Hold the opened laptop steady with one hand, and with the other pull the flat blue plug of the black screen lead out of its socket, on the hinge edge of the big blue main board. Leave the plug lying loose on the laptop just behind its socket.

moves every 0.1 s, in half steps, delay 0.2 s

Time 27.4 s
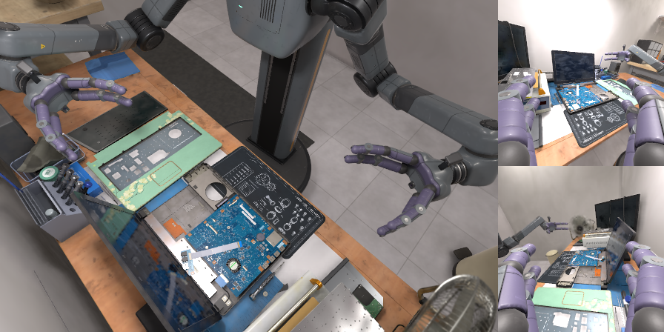C555 R421620361586507450449516415151t522413676i522587676m478587676r478413676e418638487 L573626328403507476475489596151t522588676i522412676m478412676r478588676e615642449

R501500502 L501500502
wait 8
R502502504t500501500i500499500m500499500r500501500 L497500504t500499500i500501500m500501500r500499500
R507502506500504500500t500509500i500491500m500491500r500509500 L490502507494504496500t500491500i500509500m500509500r500491500
R514504507501508502500t500512500i500488500m500488500r500512500 L478502510487508491500t500488500i500512500m500512500r500488500
R521508508502510504500t500511500i500489500m500489500r500511500 L468502513481510487500t500489500i500511500m500511500r500489500
R525508510503512505500t500507499i500490499m500490499r500510499 L463504511477512484500t500493500i500511500m500511500r500489500
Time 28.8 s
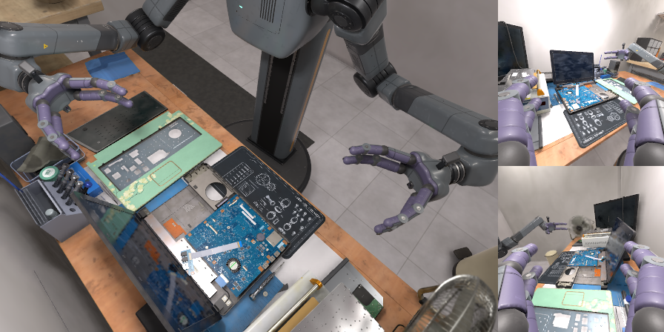C555 R423621361585508447447516417138t522421676i522579676m478579676r478421676e419639489 L571626329403509479478494597139t522579676i522421676m478421676r478579676e615642448

R527510511503514505500t500505500i500489500m500489500r500511500 L458508509475514481500t500495500i500511500m500511500r500489500
R528512509504514505500t500505500i500489500m500489500r500511500 L457510507473514480500t500495500i500511500m500511500r500489500
R530514508505512506500t500507500i500488500m500488500r500512500 L456510505473514480500t500494500i500511500m500511500r500489500
R532516507506512508500t500508500i500489500m500489500r500511500 L457512503473514480500t500493500i500511500m500511500r500489500
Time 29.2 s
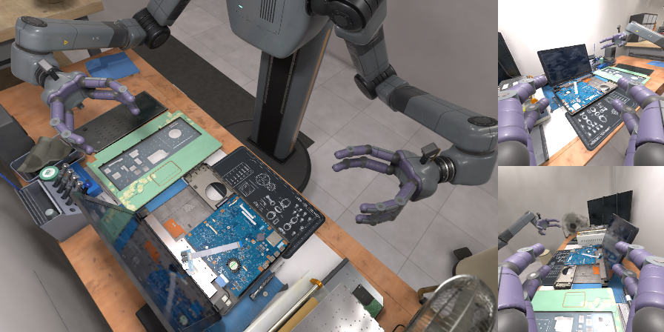C555 R429623362578513439438516423116t522430676i522565676m478565676r478435676e422642498 L562628331403519486489515598117t522570676i522434676m478434676r478566676e615643446

R534516506506512508500t500508500i500489500m500489500r500511500 L456512501473514480500t500492500i500511500m500511500r500489500
R536516505506512508500t500508500i500488500m500488500r500512500 L457512498473512480500t500491500i500512500m500512500r500488500
R535518503509512509500t500509500i500488500m500488500r500512500 L458512496473512480500t500491500i500512497m500512497r500488497
R537518503509512509500t500509500i500488500m500488500r500512500 L459512493473512480500t500491500i500512491m500512491r500488491
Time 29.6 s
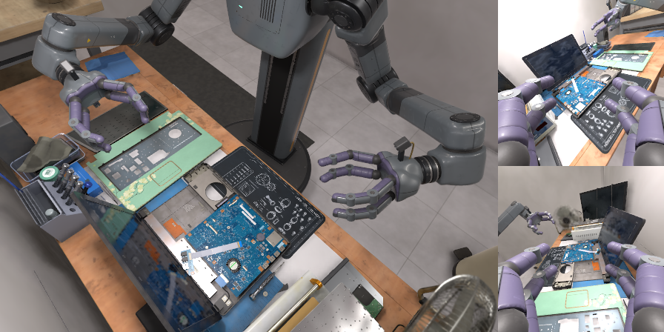C555 R436627362572521433430515430092t522440676i522551676m478551676r478449676e424644506 L552631331405531491503537593093t522560676i522448676m478448676r478552676e617643441

R540518501506512508500t500509500i500488500m500488500r500512500 L460512490473512480500t500491500i500512484m500512484r500488484
R542518500507512510500t500510500i500488500m500488500r500512500 L462512489472512478500t500491499i500512483m500512483r500488483
R544518499507510510500t500512500i500488500m500488500r500512500 L461512488472512478500t500489491i500510489m500510489r500490489
R544518499507508510500t500512500i500488500m500488500r500513500 L461512488471512481500t500488485i500509495m500509495r500491495
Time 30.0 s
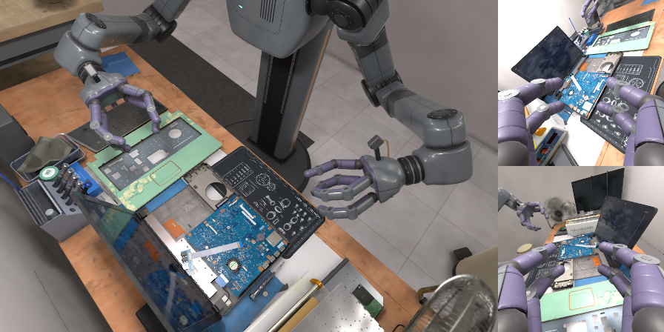C555 R444631362563530429423514438066t522452676i522537676m478537676r478463676e425644511 L543634328410544492519554582064t522549676i522466661m478466661r478534661e619642436

R545518496508508507500t500512500i500487500m500487500r500513500 L462510485471512481500t500488482i500503499m500503499r500497499e519488466
R545516496508510507500t500512500i500487500m500487500r500513500 L464510484471510481500t500489489i500503500m500503500r500497500e520486464
R545516496506508508500t500512500i500494500m500494500r500506500 L464510484472510482500t500492495i500502500m500502500r500498500e518488463
R544516495506508508500t500512500i500495500m500495500r500505500 L464508484470512483500t500493498
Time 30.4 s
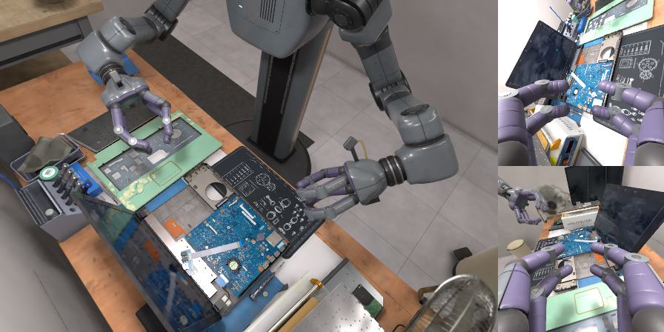C555 R454635361556538427418513444035t522468676i522522676m478522676r478479676e426644513 L535637324417554489535566566040t522532658i522473656m478473656r478527656e623640428

R543514493505508506500t500509500i500498500m500498500r500502500 L463508482470512483500t500502502i500506498m500506498r500494498
R545516492505508506500t500505498i500489496m500489496r500511496 L465510481470512483500t500498500i500501500m500501500r500499500
R545516492503506507500t500503500i500499500m500499500r500501500 L465510483470512483500i500499500m500499500r500501500
R545516492503506507500t500505499i500494498m500494498r500506498 L465508483470512483500
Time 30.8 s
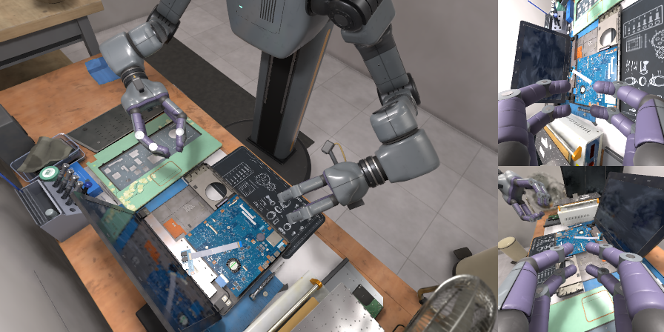C555 R463639359550544425414511449016t522480676i522515676m478515676r478485676e429647510 L527640320423562484550574546033t522529657i522477655m478477655r478523655e626638421

R543518493505508506500t500510497i500488495m500488495r500512495 L465508483470512483500
R542518491504508505500t500501500i500501500m500501500r500499500 L465510483470514483500
R544516490504506505500i500507503m500507503r500492503 L467510482470514483500
R544518490504506505500t500496502i500510504m500508503 L467510482471514485500
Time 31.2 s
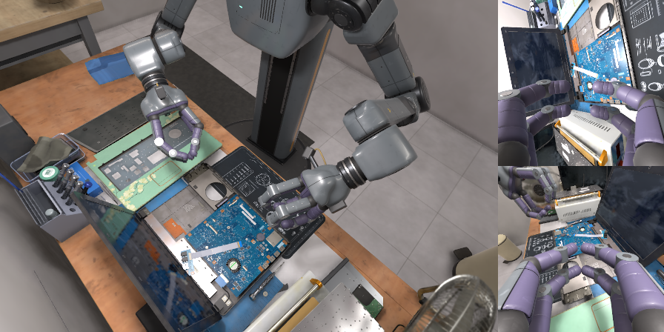C555 R472643356544549425412508454000t522487674i522507672m478509673r478492673e434650507 L519642315429567477563574523032t522526656i522474656m478474656r478526656e629634412

R541520489504506505500 L467510482469514486500
R541520489504506505500 L468512484469514486500
R543518488504508505500 L468514484471514485500
R542518487503508505500 L468514484470516483500
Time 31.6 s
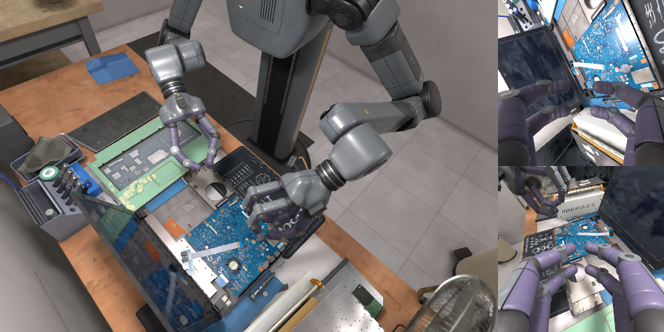C555 R482647353538553425409507458013t522483676i522516676m478516676r478484676e440654502 L512644311434569470573569498032t522526656i522474656m478474656r478526656e630630404

R540520486503506505500 L470514483470516483500
R538520486504506505500 L470516483471516485500
R535520486504506505500 L467516482471516485500
R534520484503508505500 L467518482473516484500
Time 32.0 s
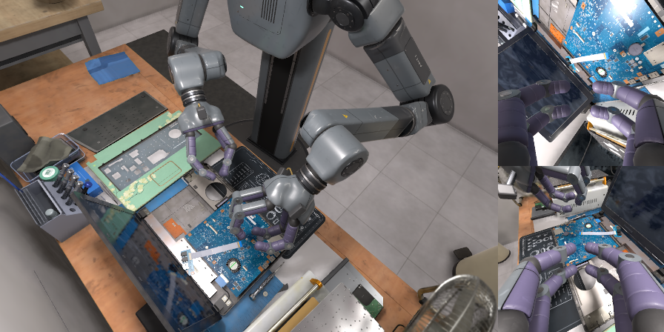C555 R491651349532557425407504464014t522483676i522516676m478516676r478483676e448657496 L505648306438569462579556475032t522526656i522474656m478474656r478526656e631626395

R534520484502508504500 L467520482473518484500
R534520484502506504500 L467522482473518484500
R533520482502508504500 L472522478473518484500
R537520480504508503500e537502465 L475524476473518484500
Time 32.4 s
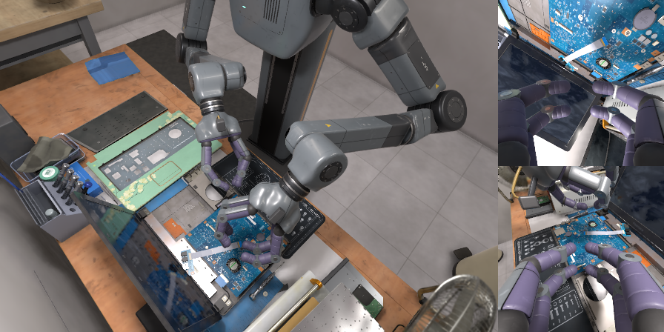C555 R499656345526560424405502468014t522483676i522516676m478516676r478483676e455659491 L499652301441568456580539454032t522526656i522474656m478474656r478526656e629621386

R538518478504508503500e533500462 L479528475473518484500
R535518477504508503500 L480530472473518484500
R531518481504508503500 L484530470475516485500
R525516482501508502500 L486528471480514485500
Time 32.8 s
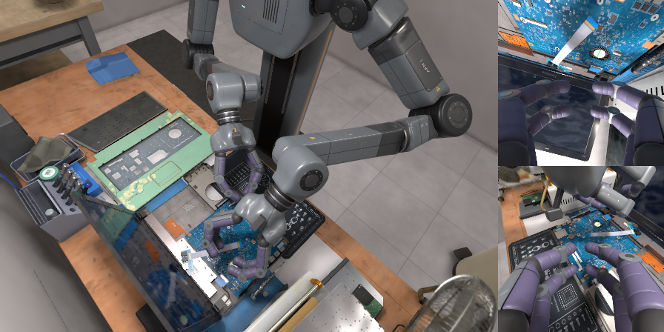C555 R507660339520563425403500475014t522483676i522516676m478516676r478483676e462659485 L494658295443565450575517437032t522526656i522474656m478474656r478526656e626619379

R521512483501506502500 L490526474483512488500
R518508487502504499500 L493522477487510491500
R510506493 L496512486491506495500
hold
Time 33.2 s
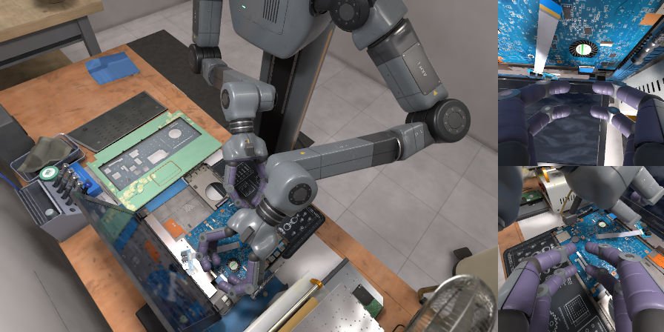C555 R512662335516564425402500479014t522483676i522516676m478516676r478483676e468659481 L492663288444563447570501428032t522526656i522474656m478474656r478526656e623619375

L499500503
hold
hold
hold
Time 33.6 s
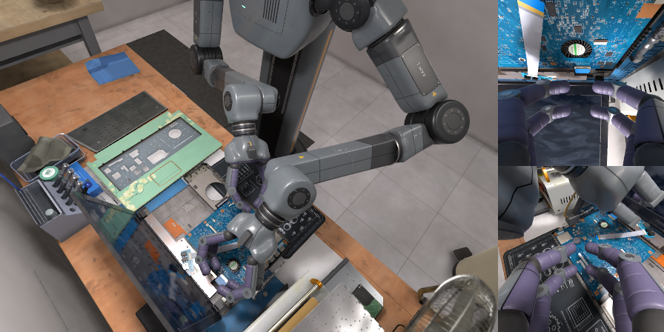C555 R512663335516564425402500479014t522483676i522516676m478516676r478483676e469659480 L492664288444563446569500428032t522526656i522474656m478474656r478526656e623619375

R497502504 L499502503
hold
hold
hold
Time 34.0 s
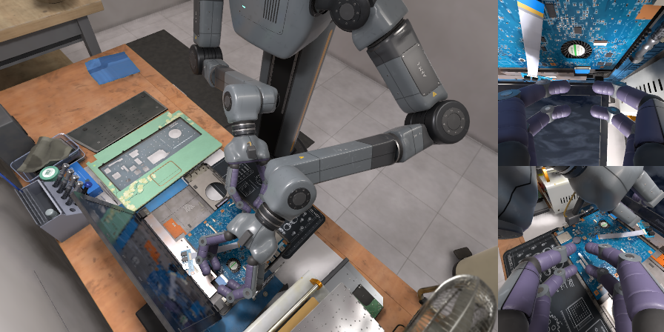C555 R512663335516564425402500479014t522483676i522516676m478516676r478483676e469659481 L492664288444563446569500428032t522526656i522474656m478474656r478526656e623619375

R498508501 L498504501
R498512501 L497506499
R496514502 L497506499
R499516503500498500500 L497508499500498500500
R500522504 L497508499
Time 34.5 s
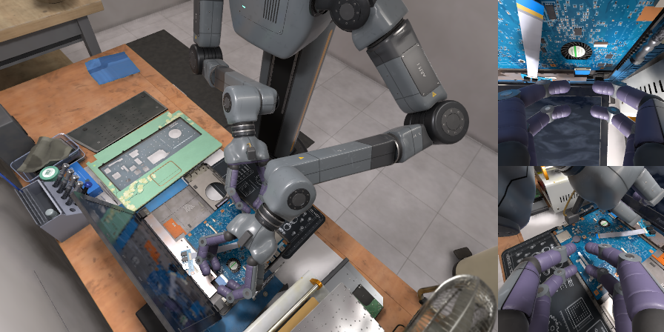C555 R512665335516564425402500479014t522483676i522516676m478516676r478483676e468659481 L492665287444563446569500428032t522526656i522474656m478474656r478526656e622620375

R503526505 L498508501
R503536507 L498510501
R503546507e502502504 L498512501
R503546507r500499500e500502500 L497512499
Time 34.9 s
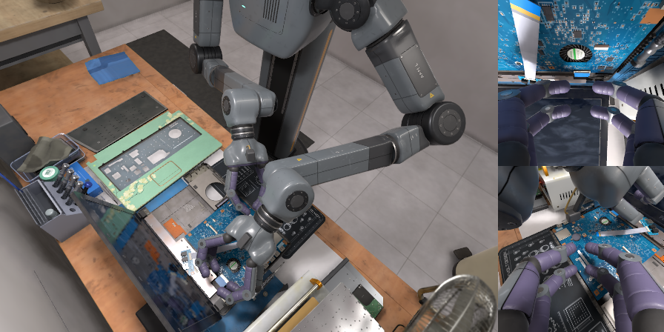C555 R512666335516563424402500478014t522483676i522516676m478517675r478484676e468659483 L492666287444563446570500428032t522526656i522474656m478474656r478526656e621621376

L499514498
L499512498
R501546506r500498501 L499510498
Rm500499502 L499510498
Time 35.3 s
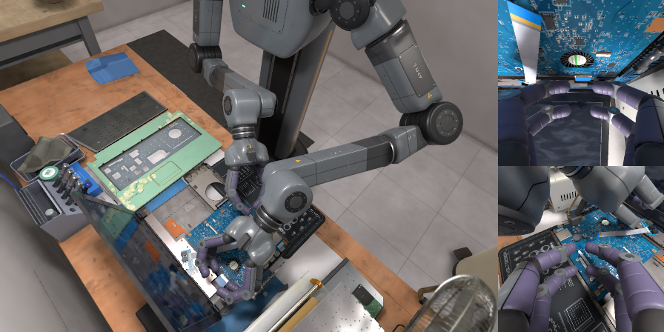C555 R512667335516562423402499478014t522483676i522516676m478518675r478485675e468659483 L492668287444563446570500428032t522526656i522474656m478474656r478526656e621622376

Rm500498502 L497510499
Rr500497501
hold
Rr500497502
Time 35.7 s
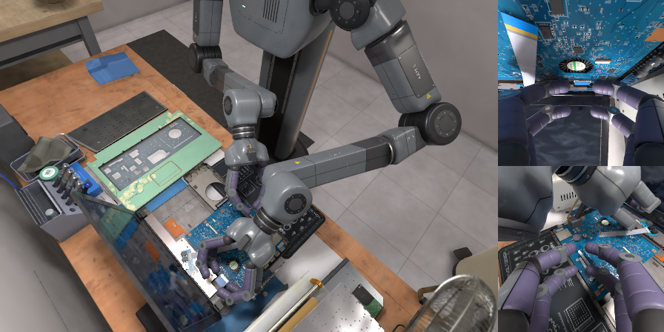C555 R512667335516562423402498478014t522483676i522516676m478517675r478484675e468659483 L491670287444563446570500428032t522526656i522475655m478474656r478526656e621623377

L499504498i500500501
Rm500499502
Li500499501
L499504498t500495499i500505500m500505500r500495500
L501504497
Rr500496502 L500504496t500496500i500505500
Lt500497500i500505500m500505500r500495500
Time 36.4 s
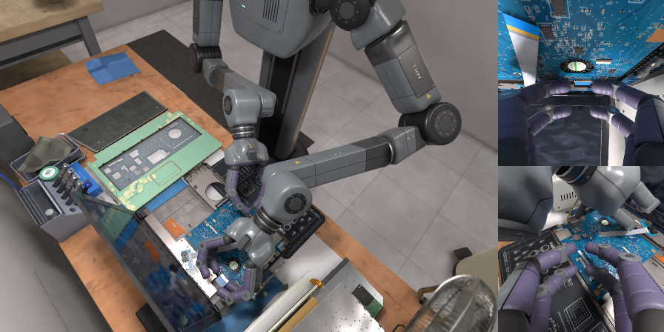C555 R512666336516562423402498478014t522483676i522516676m478517676r478484676e467659483 L492669287444563446570500428025t522522656i522478656m478478656r478522656e621623377

Li500505500m500505500r500495500
L499504498t500497500i500505500
Lt500502500i500500501m500505500r500495500
hold
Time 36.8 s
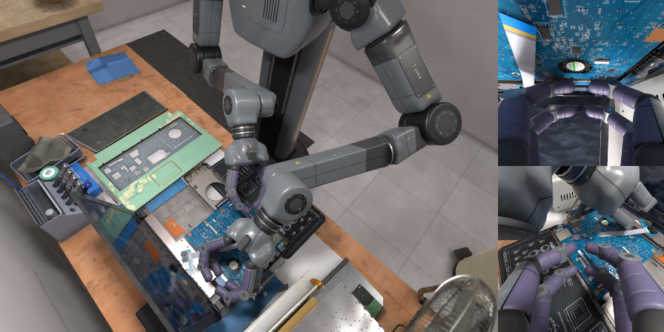C555 R512666336516562423402498478014t522483676i522516676m478517676r478484676e467659483 L492669287444563446570500428019t522520656i522482656m478483656r478517656e621623377

Rr500495501 Li500500499m500505500r500495500
Lm500505500r500495500
Lm500505500r500495500
Lm500505500r500495500
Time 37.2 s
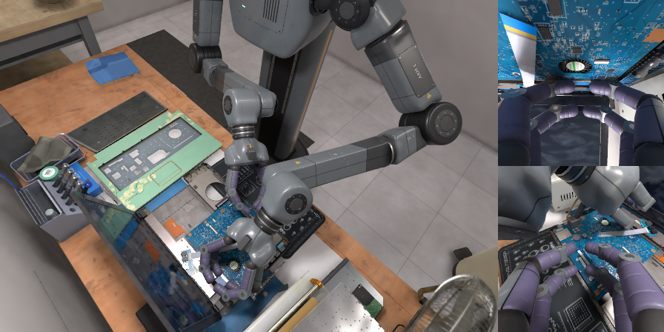C555 R512666336516562423402498478014t522483676i522516676m478516676r478484676e467659483 L492669287444563446570500428021t522522656i522481656m478488656r478512656e621623377

Rr500496502 Lm500505500r500495500
L500506496t500493497i500508496m500506496r500494496
Lt500487494i500516491m500513490r500487490
Rm500500501 L500506496t500485492i500522487m500519485r500481485
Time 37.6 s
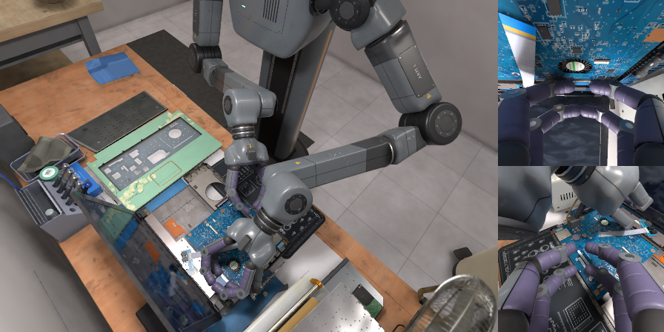C555 R512666336516562423402498478014t522483676i522516676m478516676r478483676e467659483 L492670287444563446570500428019t522520655i522482655m478492656r478508656e621623377

Lm500518487r500482487
L498506496t500484492i500524487m500520487r500480487
Rm500500501 Li500524486
Rr500495502 L497506495
L494508492t500485491i500525485
L491506491
L490506489
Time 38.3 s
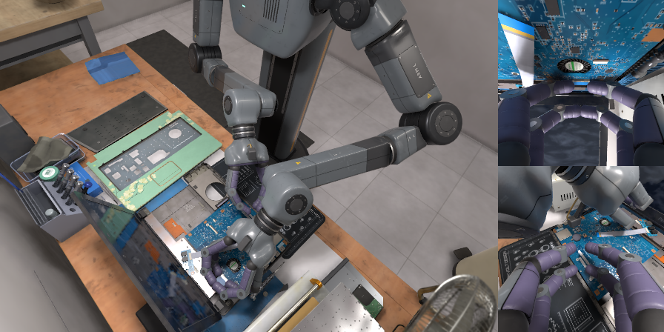C555 R512666336516562423402498478014t522483676i522516676m478517676r478484676e467659483 L492669287445563446570500429018t522518656i522481656m478493655r478507655e621623376

Rr500494502 L489506485
R503548505 L488506484
L487504482
Rm500498501r500493502 L485502478
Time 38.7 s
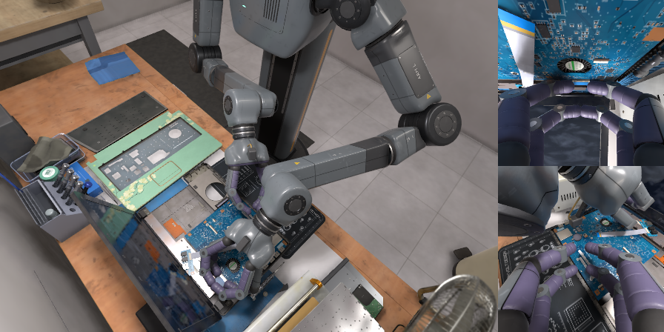C555 R513666335516562423402498478014t522483676i522516676m478518676r478484676e467659483 L491670287445564446570500428018t522518656i522480656m478493655r478507655e620623375

L483502477
Rm500497500 L483500477
Rm500496500 L483498477
L483498479
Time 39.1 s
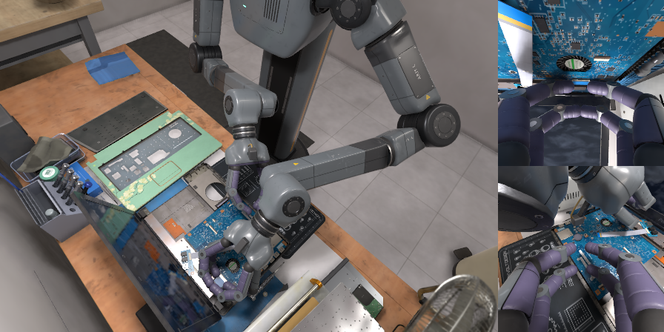C555 R513666335516562423402497478014t522483676i522516676m478518676r478483676e467659483 L491669286445564446570500428018t522518656i522480656m478493655r478507655e619623374

Rm500496500 L487500482t500484491i500525487m500521486r500479486
L491506491t500491496i500512495m500522485r500478485
Li500512495r500477485
R501548506r500496502 L500504500t500499504i500499506m500505500r500495500
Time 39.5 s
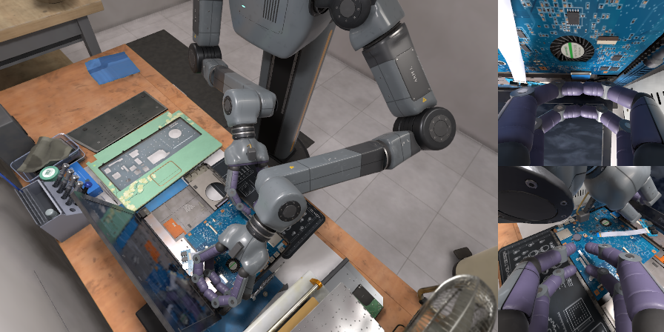C555 R512666335516562423402498478014t522483676i522516676m478517676r478482676e467659483 L488669283444563446570500428000t522509651i522494650m478493655r478507655e617624373

R503548505 L502504499t500498504i500500505m500502500r500499500
Rr500497502
L497504499t500496497i500504498m500508495r500492495
Li500505497r500492495
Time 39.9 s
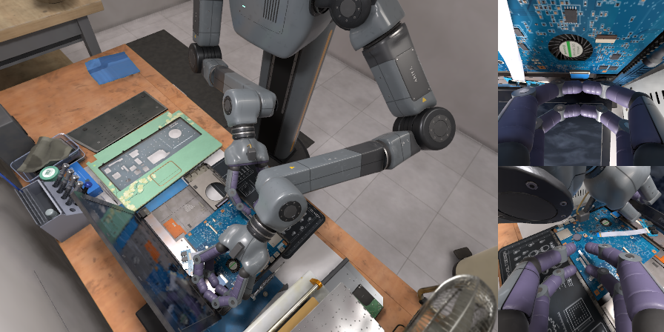C555 R512666335516562423402498478014t522483676i522516676m478517676r478482676e468659483 L488668283444563446570500428000t522509657i522493656m478492657r478508657e617624374

R499504498500500500500 L499504498t500498498i500502499m500505498r500495498
Rr500497502 L501504497t500499499m500504498r500496498
Rr500498502
Rm500501500 Lm500505497r500494497
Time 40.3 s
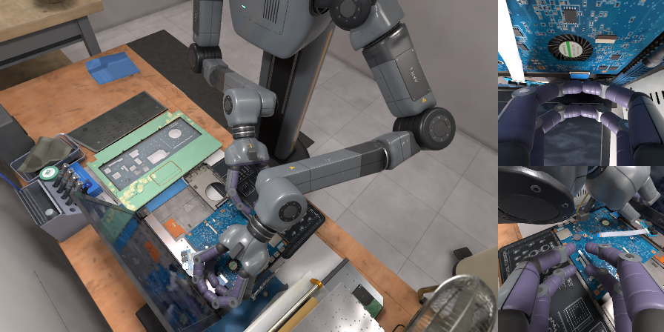C555 R513666335516562423402498478014t522483676i522516676m478515676r478481677e468660483 L488669282444563446570500428000t522509656i522493655m478493657r478508657e617624374

R499506503r500499501
R499508503m500502500 L498502501
R499514503502500499500r500499500 L502500504t500504500i500495501m500498499r500502499
R499524503504500500500r500500499 L503496507t500511500i500486501m500488499r500512499
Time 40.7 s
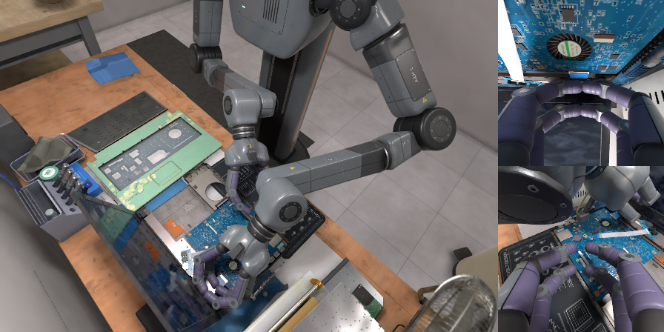C555 R513666335516562423402498478014t522483676i522516676m478516676r478482677e468660483 L488669282444563446570500428000t522509656i522493655m478493657r478507657e617624373

R498532505 L505494511t500515501i500482500m500483499r500517499
R499542507506502499500 L507496510t500512500i500486500m500485500r500515500
R499548507 L508500512
R499554507509500500500r500501501 L508504512
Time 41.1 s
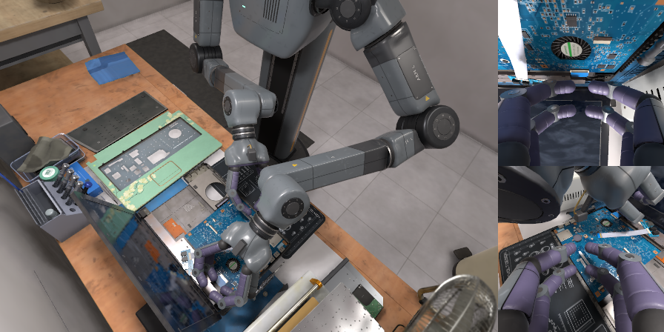C555 R513666335517561423402499479014t522483676i522516676m478517676r478482676e469660483 L490667284444563446570500428027t522524657i522477656m478478656r478522656e619622374

Rr500501501 L506506508
R497554508 L504508505
L501510502
L499512498
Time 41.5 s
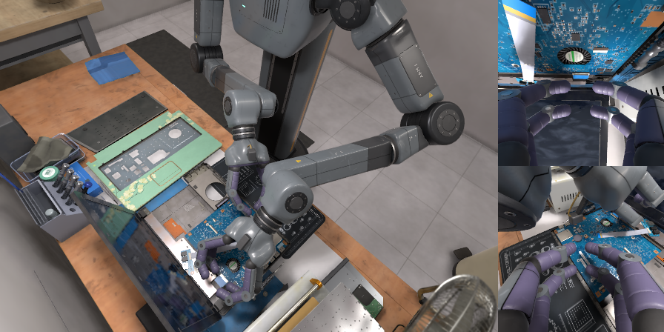C555 R513666335517561423402499478014t522483676i522516676m478517675r478483676e469660483 L492667287444563445570500428032t522526656i522475656m478475656r478525656e621621375

L499510498
Rm500499501r500501501 L497510499
L497510499
hold
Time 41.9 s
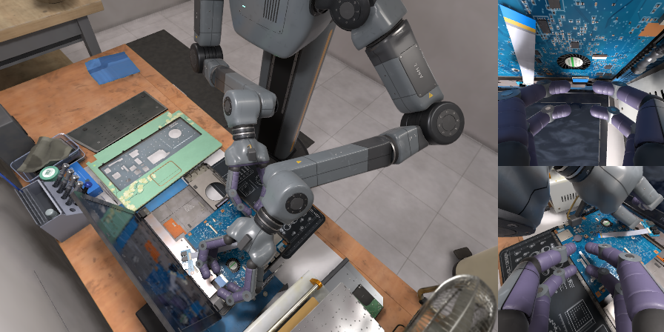C555 R513666335517561423402499478014t522483676i522516676m478517675r478483676e469660483 L492668287444563446570500428032t522526656i522475656m478474656r478525656e621622376

hold
Rm500498501 L496506497t500496500i500502500m500502500r500498500
L497508499t500493500i500505500m500505500r500495500
Rr500501500 Lm500505500r500495500
Li500505500m500505500r500495500
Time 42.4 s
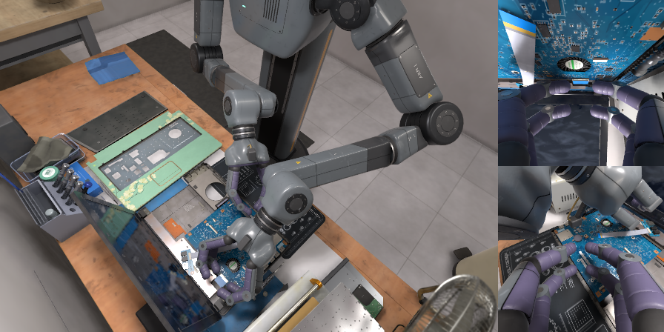C555 R513666335517561423402500478014t522483676i522516676m478517676r478483676e469660483 L492669287444563446570500428029t522524656i522476656m478475656r478525656e621622376

Rm500498501 Lt500498500i500505500m500505500r500495500
Lt500498500i500505500m500505500r500495500
Lt500497500i500499500m500505500r500495500
Lt500502500i500499500m500505500r500495500
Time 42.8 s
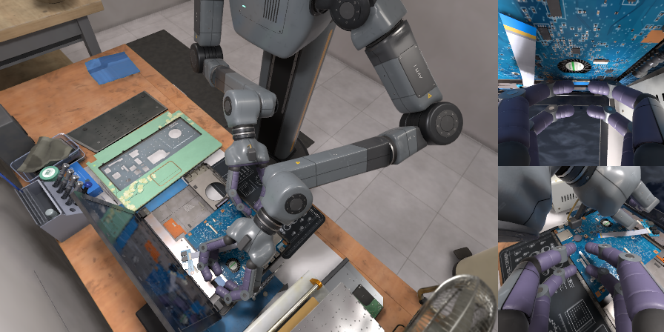C555 R513666335517561423402499478014t522483676i522516676m478517676r478483676e469660483 L492669287444563446570500428019t522519656i522481656m478482656r478518656e621622376

Rr500502500 Lt500502499m500505500r500495500
Lm500505500r500495500
Lm500505500r500495500
Lm500505500r500495500
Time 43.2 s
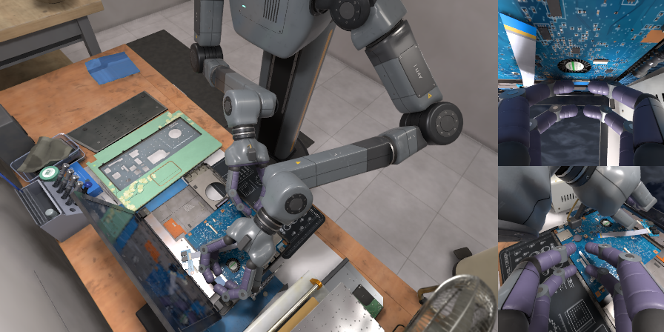C555 R513666335517561423402499478014t522483676i522516676m478517676r478483676e469660483 L492669287444563446570500428021t522520656i522480656m478488656r478512656e621622376

Rr500503500 Lt500495498i500506497m500504497r500496497
Lt500489495i500514493m500512492r500488492
Rm500498502 Lt500494501i500501500m500503500r500497500
Lt500495498i500507496m500506497r500494497
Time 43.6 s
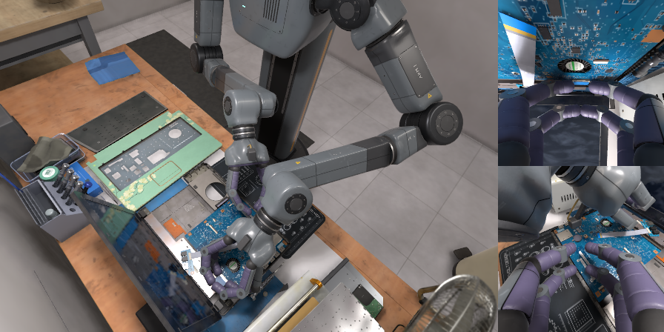C555 R513666335517561423402499478014t522483676i522516676m478517676r478483676e469660483 L492669287444563446570500428018t522519655i522481656m478492655r478508655e621622376

L496506497t500490494i500516491m500513492r500487492
L493506494t500486490i500524485m500521485r500479485
Rm500499501r500504499 L492506493
L491506491t500485490i500525485m500521485r500479485
L489506490t500485491
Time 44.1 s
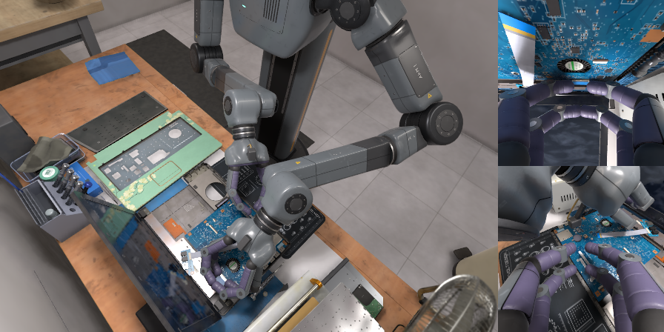C555 R513666335516561423402499479014t522483676i522516676m478516676r478483677e469660483 L492669287445563446570500428018t522517656i522480656m478493655r478507655e621622376

R499556507r500503499 L488506488
L487506486
Rm500499500r500501499 L486504484
Rr500499500 L485504483
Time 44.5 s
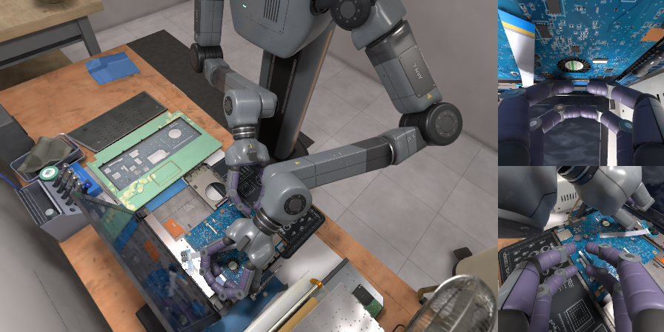C555 R513666335516561422402498478014t522483676i522516676m478516676r478485676e469660483 L492669287445564446570500428018t522517656i522480656m478493655r478507655e620622375

Rr500498501
Rr500497501 L485504483
Rr500496501
hold
Rr500495502
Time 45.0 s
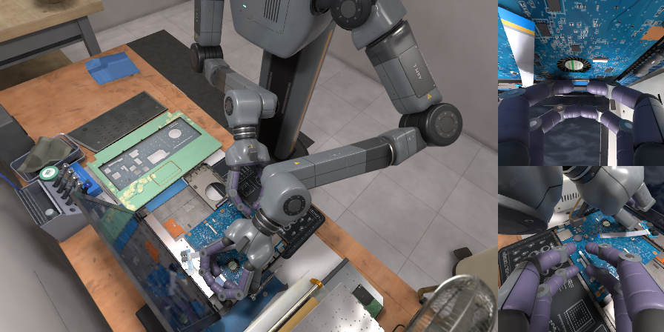C555 R513667335516561422402497478014t522483676i522516676m478517676r478486675e468660483 L491669287445564446570500428018t522517655i522480656m478493655r478507655e620622375

hold
Rr500495502 L482504482
Rm500499501
Rr500494502 L482504480
L482504480
Rr500493503 L482504480
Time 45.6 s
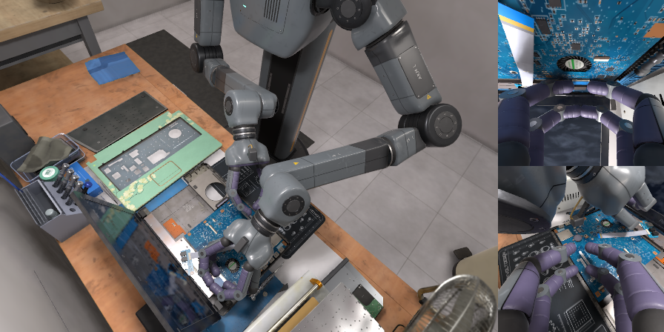C555 R513667335516561422402497478014t522483676i522516676m478517676r478485675e468660483 L491669286445564447570500428018t522518655i522480655m478493655r478507655e619622374

L482504480
Rm500498501 L482504482
Rr500493503
hold
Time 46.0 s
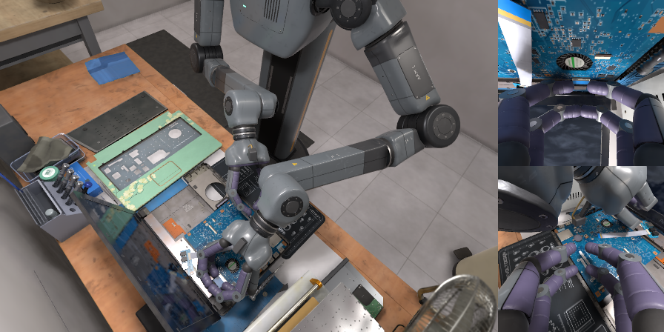C555 R513666335516561422402498478014t522483676i522516676m478517676r478485675e468660483 L490669286445564446570500428018t522518656i522480655m478493655r478507655e618623374

Rr500492503
Li500524488
Li500523488m500521486r500479486
L491506491t500488494i500518492m500513491r500487491
Rr500491503 L495506494t500496497i500507497m500498497r500502497
L496506495t500502499i500499500m500487500r500513500
Rm500499501 L497506499t500503501i500498501m500486502r500514502
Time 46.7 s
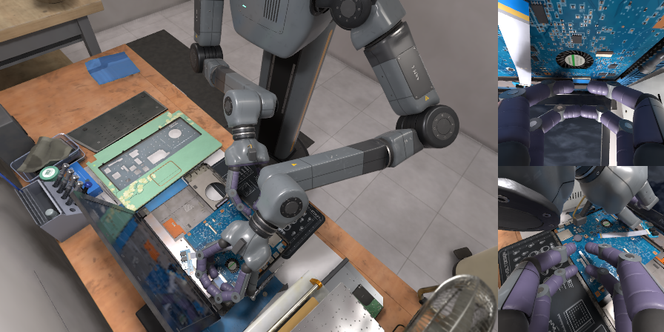C555 R513666335516561422402498478014t522483676i522516676m478516676r478485676e468660483 L490669285445564446570500428018t522518656i522481655m478493655r478507655e619623374

Rr500491503 L498506501t500503501
R500554509 L501504502i500497502m500495501r500505501
Lt500502500i500497502
Li500499501
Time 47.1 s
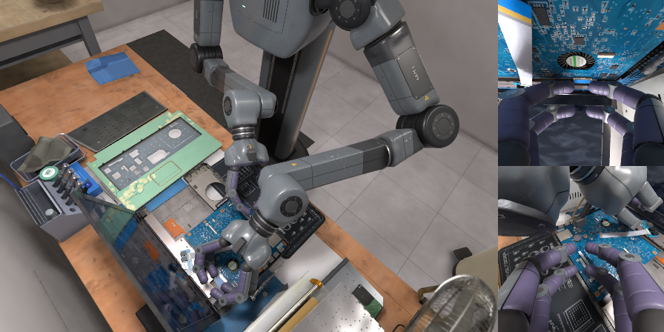C555 R512666335516561423402498478014t522483676i522516676m478516676r478484676e468660483 L489669286444563446570500428021t522521656i522480655m478480656r478520656e619623375

Rm500500501r500491503 L500506500t500500499
Rm500501501 Lt500499500
Li500500499
hold
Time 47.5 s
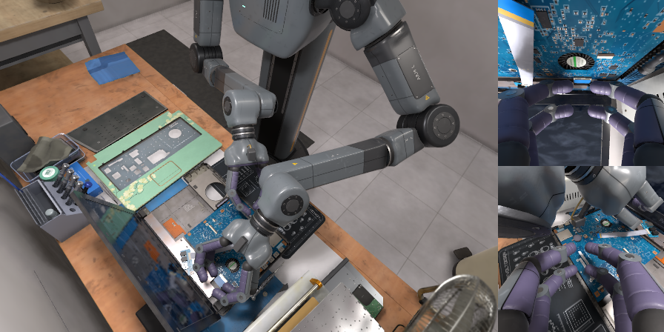C555 R512666335516561423402498478014t522483676i522516676m478516676r478484676e468660483 L490669286444563446570500428024t522522656i522478657m478479656r478521656e620623375

Rm500501502
R502554508
Lt500496500i500504500m500504500r500496500
Rm500502502r500490504 L499506498t500495500i500505500m500505500r500495500
L502506499t500501500m500505500r500495500
Lt500502499i500501500m500505500r500495500
Li500500499m500505500r500495500
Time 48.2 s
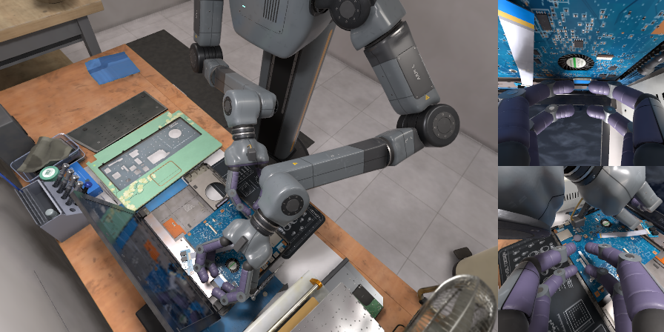C555 R512666335516561423402498478014t522483676i522516676m478516676r478484676e468660483 L490669286444563445570500428019t522519657i522481656m478482656r478518656e620623375

Li500499500m500505500r500495500
Lm500505500r500495500
Rm500503502 Lm500505500r500495500
Rr500489504 Lm500505500r500495500
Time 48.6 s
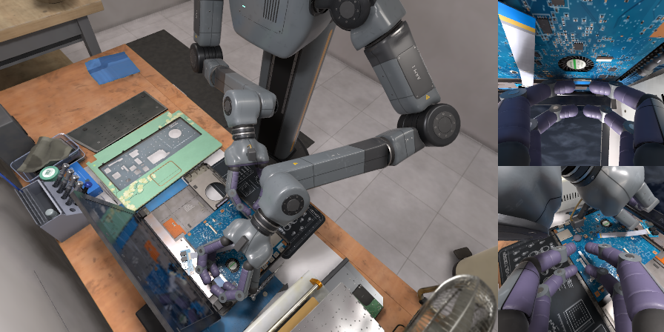C555 R512666335516561423402498478014t522483676i522516676m478516676r478484676e469660483 L490669286444563446570500428020t522521656i522482656m478488656r478512656e620623375

Lt500495499i500504498m500504498r500496498
Lt500489496i500513493m500511492r500489492
Lt500493500i500500501m500503499r500497499
Lt500494498i500508497m500507497r500493497
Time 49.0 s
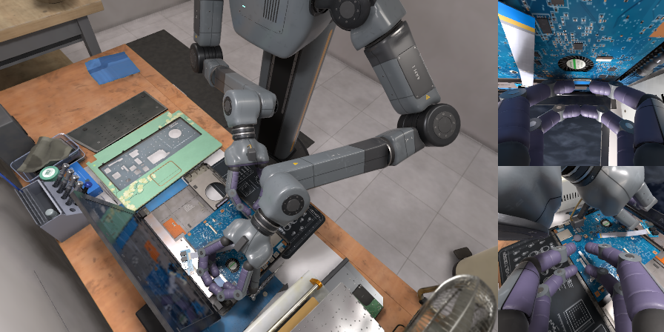C555 R512666335516561423402498478014t522483676i522516676m478516676r478484676e469660483 L490669286444563446570500428018t522519656i522482656m478492656r478508656e620623375

Rm500503502 L497510499t500489494i500517491m500515492r500485492
Rr500488504 L496514497t500485490i500524485m500521485r500479485
Rm500504502 L497516499
L497520499t500484490i500525485m500522485r500478485
L497524499
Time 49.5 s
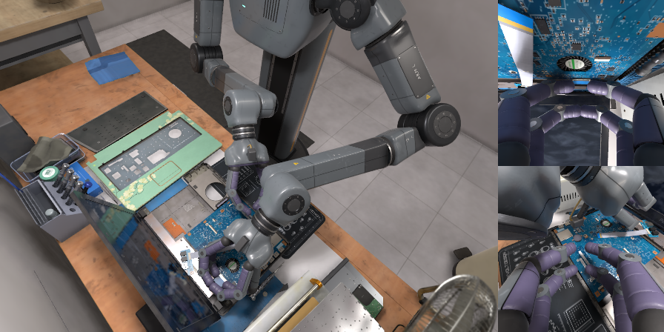C555 R513666335516561423402498478014t522483676i522516676m478516676r478484676e469660483 L491669286444562445570499428018t522518656i522481656m478493656r478507656e620623376

L497526499
Rr500487504
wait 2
L497530499
L497534499
L497538499
L497540499
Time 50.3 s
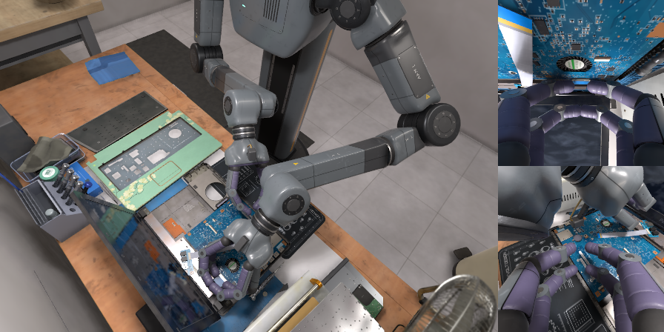C555 R513666335516561423402498478014t522483676i522516676m478517676r478484676e469660483 L491669286444562445570499428018t523518656i522481656m478493656r478507656e620623375

Rr500486504 L497542499
L497544499
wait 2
L496544495
Rm500503501 L493544494
L492544493
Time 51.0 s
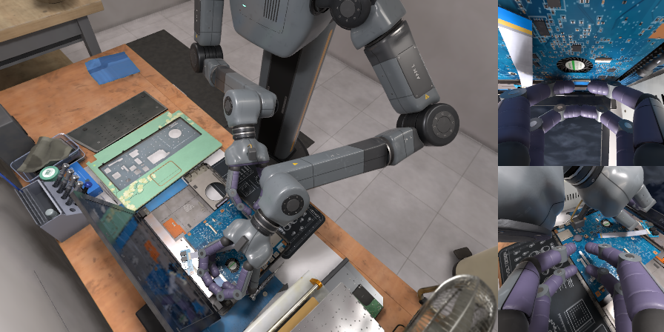C555 R513666335516561422402498478014t522483676i522516676m478517676r478483676e469660483 L490670286444562445570499428018t523518656i522481655m478493656r478507656e619623375

L491544491
L488544488
Rm500501502 L487544486
Rm500500502r500505498 L487544486i500524488
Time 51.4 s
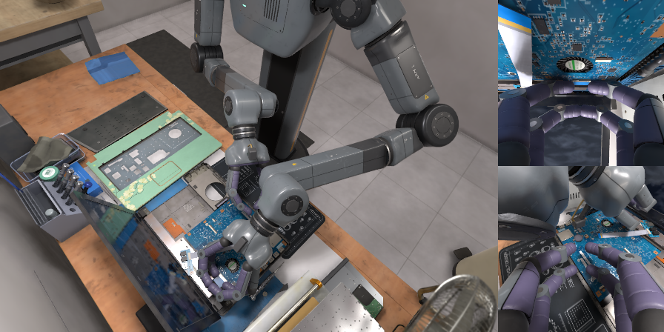C555 R513666335516561422402498478014t522483676i522516676m478518676r478479678e469660483 L490670286445563445570499428019t523519655i522481654m478493656r478507656e618624375

Rm500499502r500511497 L486544484
L484544485
Rm500498501r500506498 L484542485
hold
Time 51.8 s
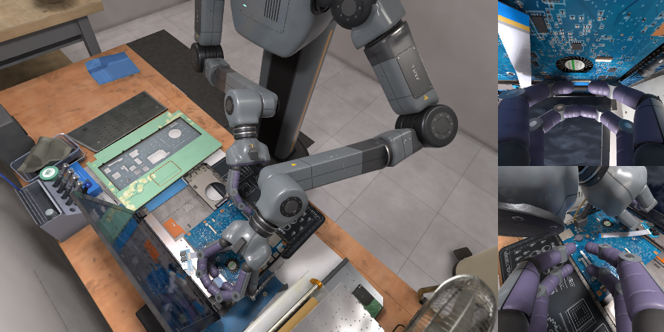C555 R513666335516561422402497478014t522483676i522516676m478519676r478479677e469660483 L490670286445564446570499428019t523519654i522480653m478493656r478507656e618624374

Rm500498501
Rm500498501 L484542485
Rm500497501 L485542483
L482542482
L480542481
Rm500496501 L479542479
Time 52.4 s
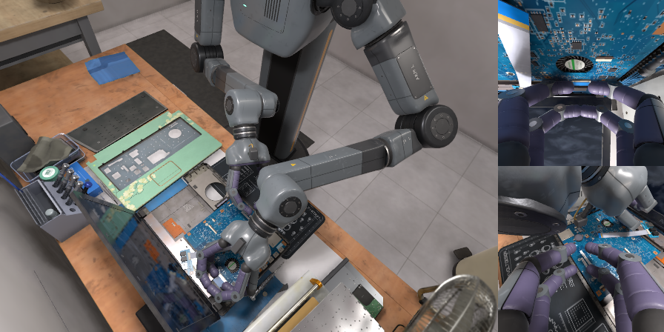C555 R513666335516561422402497478014t522483676i522516676m478518676r478483676e468660483 L490670286445564446570499428019t523519653i522480653m478493656r478507656e617624374

Rm500496500
L478540477
Rm500495500
hold
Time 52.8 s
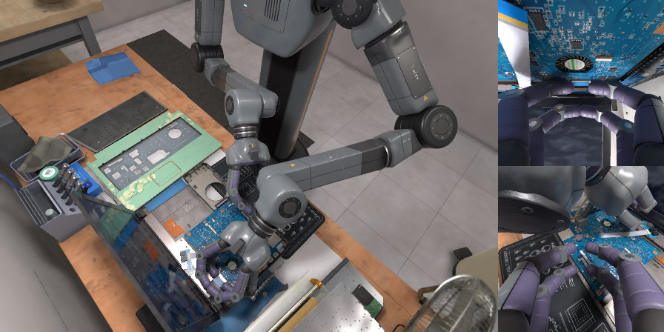C555 R513666335515561422402497478014t522483676i522516676m478519677r478483676e468660483 L489670286446564446570499428020t522519653i522480652m478493656r478507656e617624373

Rm500494499
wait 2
Rm500494499 L478536477
L478532477
Rm500493499 L478528477
L478522477
L478518477
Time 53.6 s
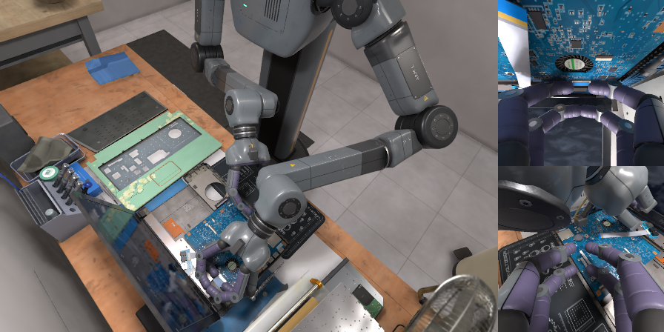C555 R513666335515561422402497478014t522483676i522516676m478518676r478483676e468660483 L489670285446565447569499428020t523519653i522480652m478493656r478507656e617623373

Rm500493499 L475514476
L475508476
Rr500501500 L477504475
Rm500492499 L477500475
L478498477
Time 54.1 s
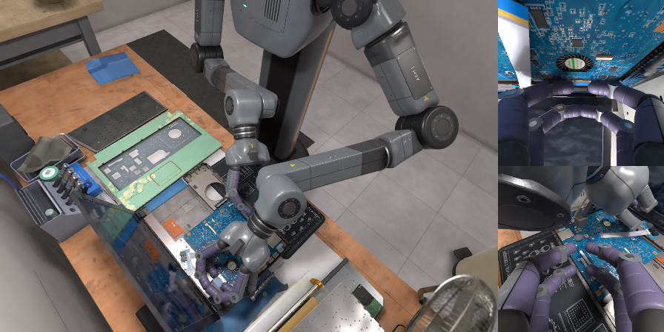C555 R513666335515561422402497478014t522483676i522516676m478518676r478483676e468660483 L489670285446565447569499428019t523519654i522480652m478493656r478507656e617623373

Rm500493499 L489504492
Rr500505499 L501502497
Rm500495499r500506499
Rr500506499 Lt499481488i500523487m500523484r500477484
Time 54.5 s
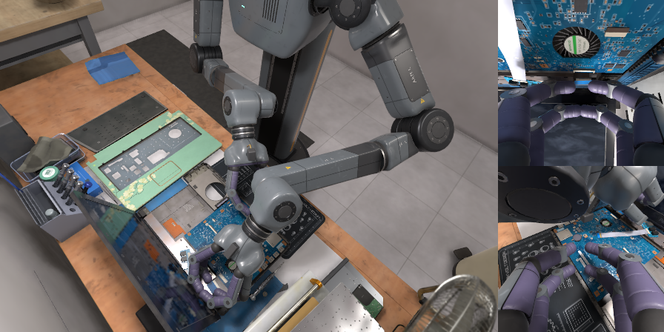C555 R512667335516562423402498478014t522483676i522516676m478515675r478480677e469660483 L486669283445563446570500428018t523519658i522482655m478493656r478507656e615624372

Rm500495500r500506499 L499504498
Rr500506499 L497504499
Rr500507499
R498554505 L495506498
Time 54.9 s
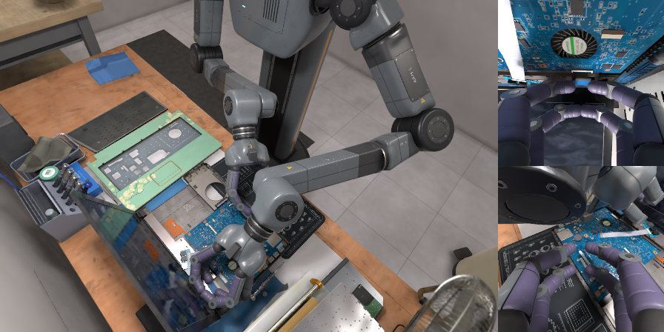C555 R513667335516562423402498478014t522483676i522516676m478517675r478481677e469660483 L487668283444563445570500429017t521519658i522482655m478493656r478507656e616624373

Rr500507498e500500500
hold
L496504500
Rr500508497 L495504503e501506506
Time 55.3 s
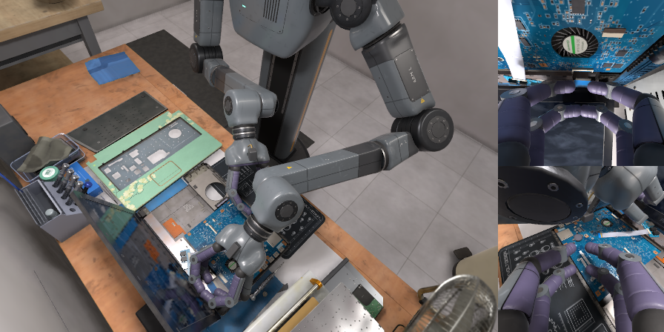C555 R513667335516562423402498478014t522483676i522516676m478517676r478482677e468659483 L486668283444563445570500428017t521519658i522482656m478493656r478507656e615625373

L495506503e501506506
L495508503
L494508501
R499554507r500509497
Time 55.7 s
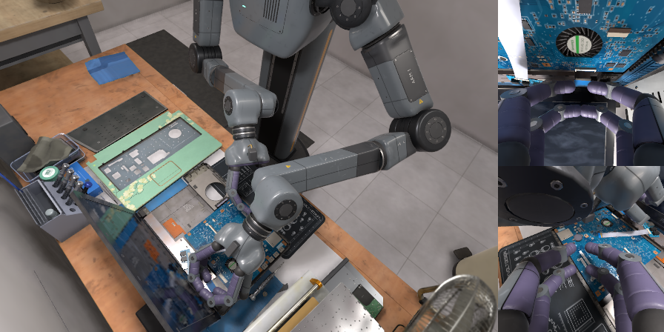C555 R513667335516562423402498478014t522483676i522516676m478517676r478482677e468659483 L486668284444563446570500428017t521519658i522482656m478493656r478507656e615626373

Rm500493500 L497508499
Rr500510496
hold
L497508499
R498550505r500510496 Lt501484490i500521488m500519486r500480486
R495540503 Lt501494494i500508494m500503494r500497494
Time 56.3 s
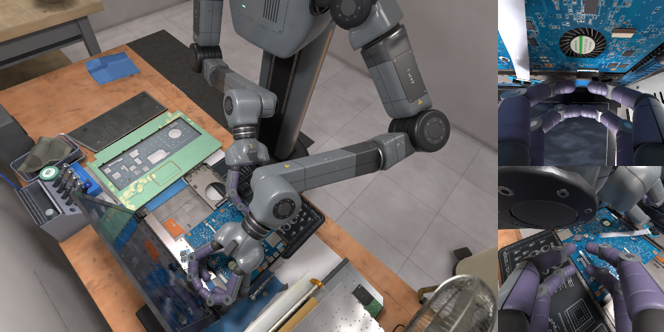C555 R513666335516562423402498478014t522483676i522516676m478517676r478482676e468659483 L485668284444563445570500428017t521519658i522482656m478493656r478507656e615626373

R492528502 Lt501507497i500492499m500483499r500517499
R489516501r500511496 Lt500513500i500486500m500480500r500520500
R492504502r500502500 Lt500515502i500484501m500478502r500522502
R495490504m500499500r500494503 L500504500t500513503i500491501m500487501r500513501
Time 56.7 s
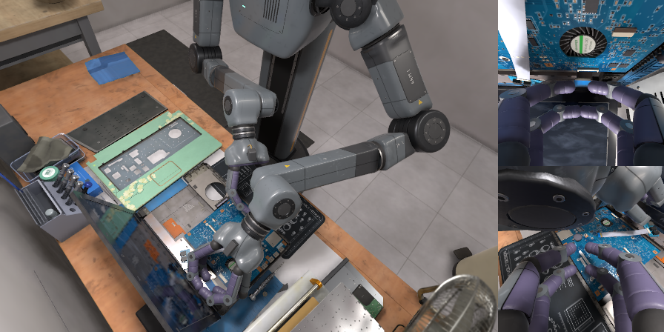C555 R512666335516563424402498478014t522483676i522516676m478513676r478489673e468659482 L485669284444563446570500428022t522521655i522480654m478486654r478514654e614626373

R493478508501500497500m500501500r500493503 Lt500505501i500494502
R481468516499496498500m500504500r500495502 Lt500502500
R465470528496492497500m500505501e467498514 Lt500500498i500497502
R451472537494488496500m500505500e449496528 L498504501
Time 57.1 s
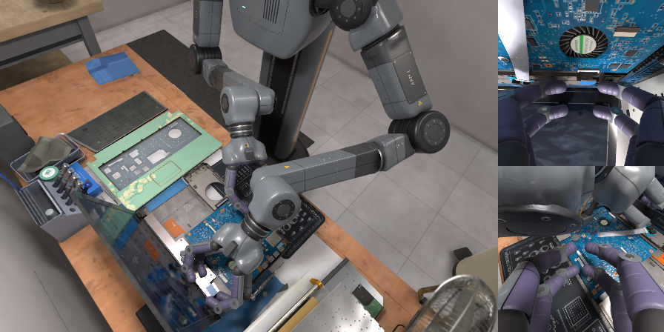C555 R510663336517564425402500478014t522483676i522516676m478511676r478485676e467659482 L485669284444563446570500428046t522534657i522469655m478469656r478531656e615626373

R442474541494488496500m500503500r500499500e446496536 Lt500499498i500498502
R437474541495488494500 Li500498502
R439476535497488493500 L501500502t500498500
R443478529497490493500 L502494504t500498501i500498502
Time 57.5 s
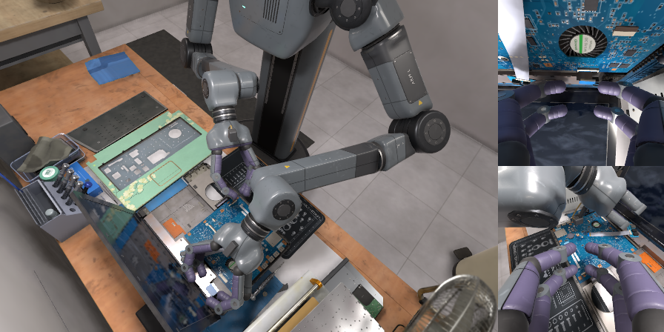C555 R500656344525560424405501470014t522483676i522516676m478516676r478484676e454658492 L485669284444563446570500428046t522533655i522468655m478468656r478531656e615626373

R451480523495492494500 L503480507
R462484518496494495500 L507462510i500501499
R477490513499496498500 L511448515i500502499
R492498506500498500500 L517438516
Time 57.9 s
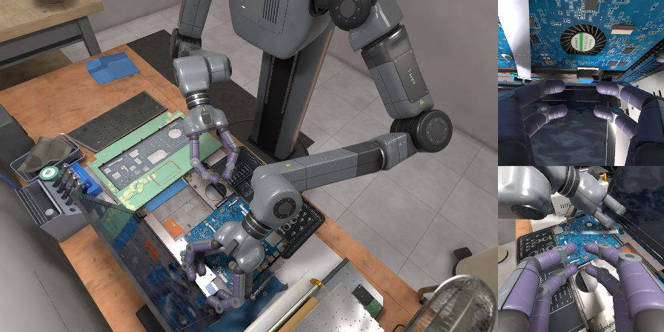C555 R488651350533556424407505463014t522483676i522516676m478517676r478484676e446656499 L486665285444563446570500428046t522531656i522466657m478468656r478531656e617623373

L520438515
L520442515
L518452514
L511466510
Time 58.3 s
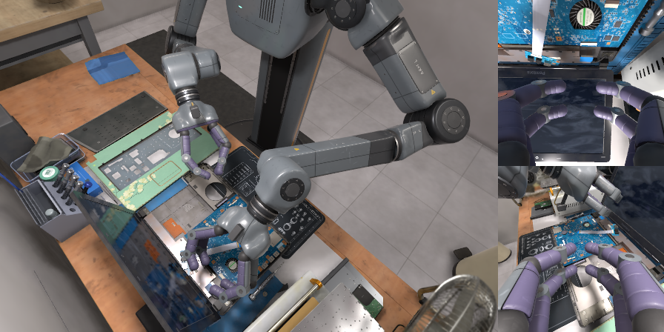C555 R486650351535556425408506462014t522483676i522516676m478517676r478484676e445656498 L488652287445563446570500428044t522531656i522468656m478468656r478532656e624614371

R497502504 L505480506
hold
hold
hold
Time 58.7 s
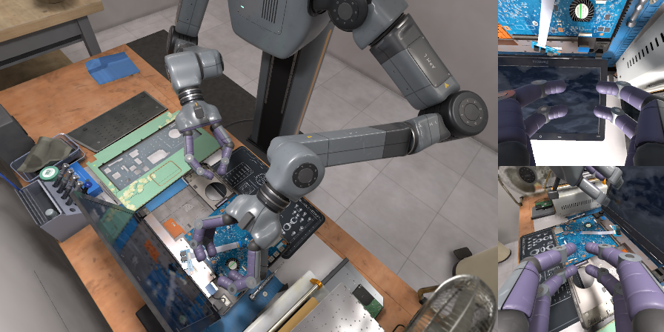C555 R487650351534556425408505462014t522483676i522516676m478517676r478484676e445656499 L492645289444563446570500428044t522531656i522468656m478468656r478532656e625610371

hold
hold
L499500503
L500498504
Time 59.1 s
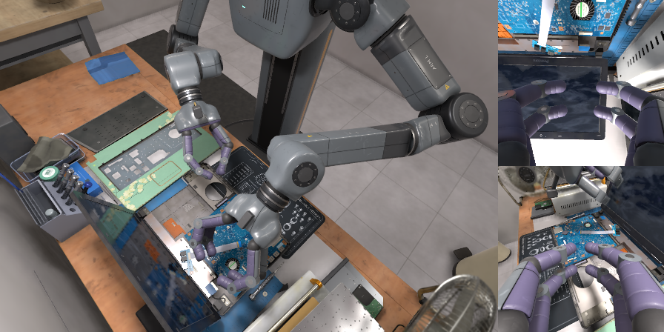C555 R486650351534556425408505462014t522483676i522516676m478517676r478484676e445656499 L491645289444563446570500428044t522531656i522468656m478468656r478532656e625611370

hold
L504500505
hold
hold
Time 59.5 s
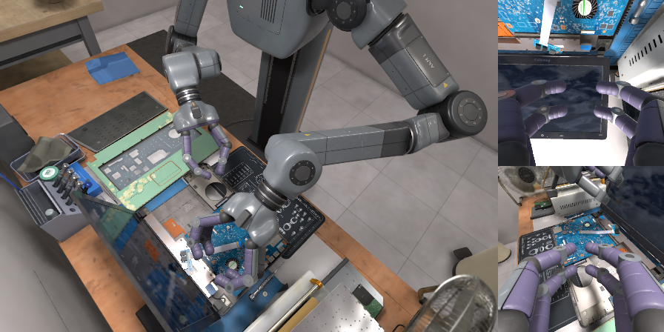C555 R486650351535556425408506462014t522483676i522516676m478517676r478484676e445656499 L490645289445563446570500428044t522531656i522468656m478468656r478532656e625610371

hold
hold
hold
hold
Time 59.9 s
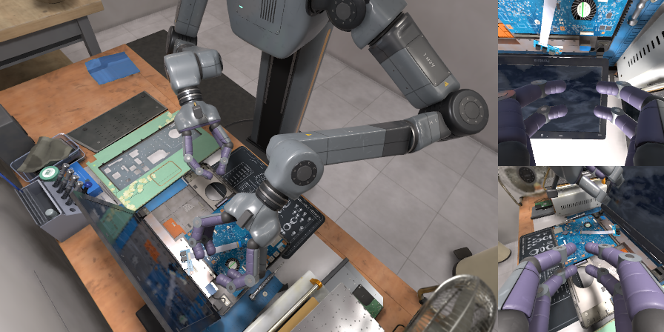C555 R487650351534556425408505462014t522483676i522516676m478517676r478484676e446656498 L491645289444563446570500428044t522531656i522468656m478468656r478532656e626610371

hold
hold
hold
hold
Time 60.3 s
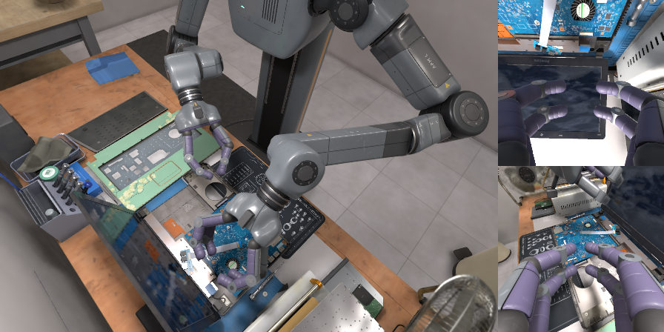C555 R487650351534556425408505462014t522483676i522516676m478517676r478484676e445656499 L491645289444563446570500428044t522531656i522468656m478468656r478532656e625610371

hold
hold
hold
hold
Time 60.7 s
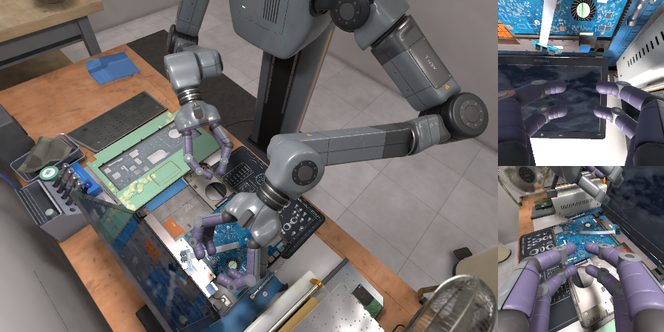C555 R487650351534556425408505462014t522483676i522516676m478517676r478484676e445656499 L491645290444563446570500428044t522531656i522468656m478468656r478532656e625611370

hold
hold
hold
hold
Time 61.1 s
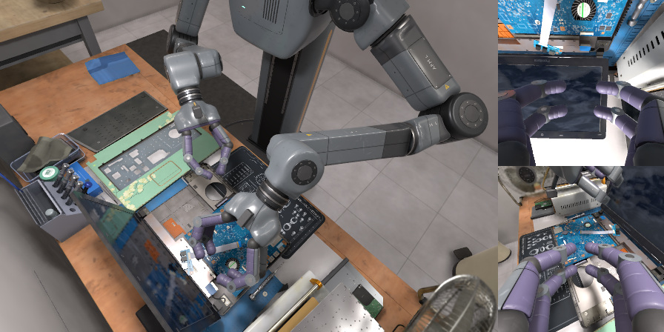C555 R486650351534556425408505462014t522483676i522516676m478517676r478484676e445656499 L491645290444563446570500428044t522531656i522468656m478468656r478532656e625611370

done
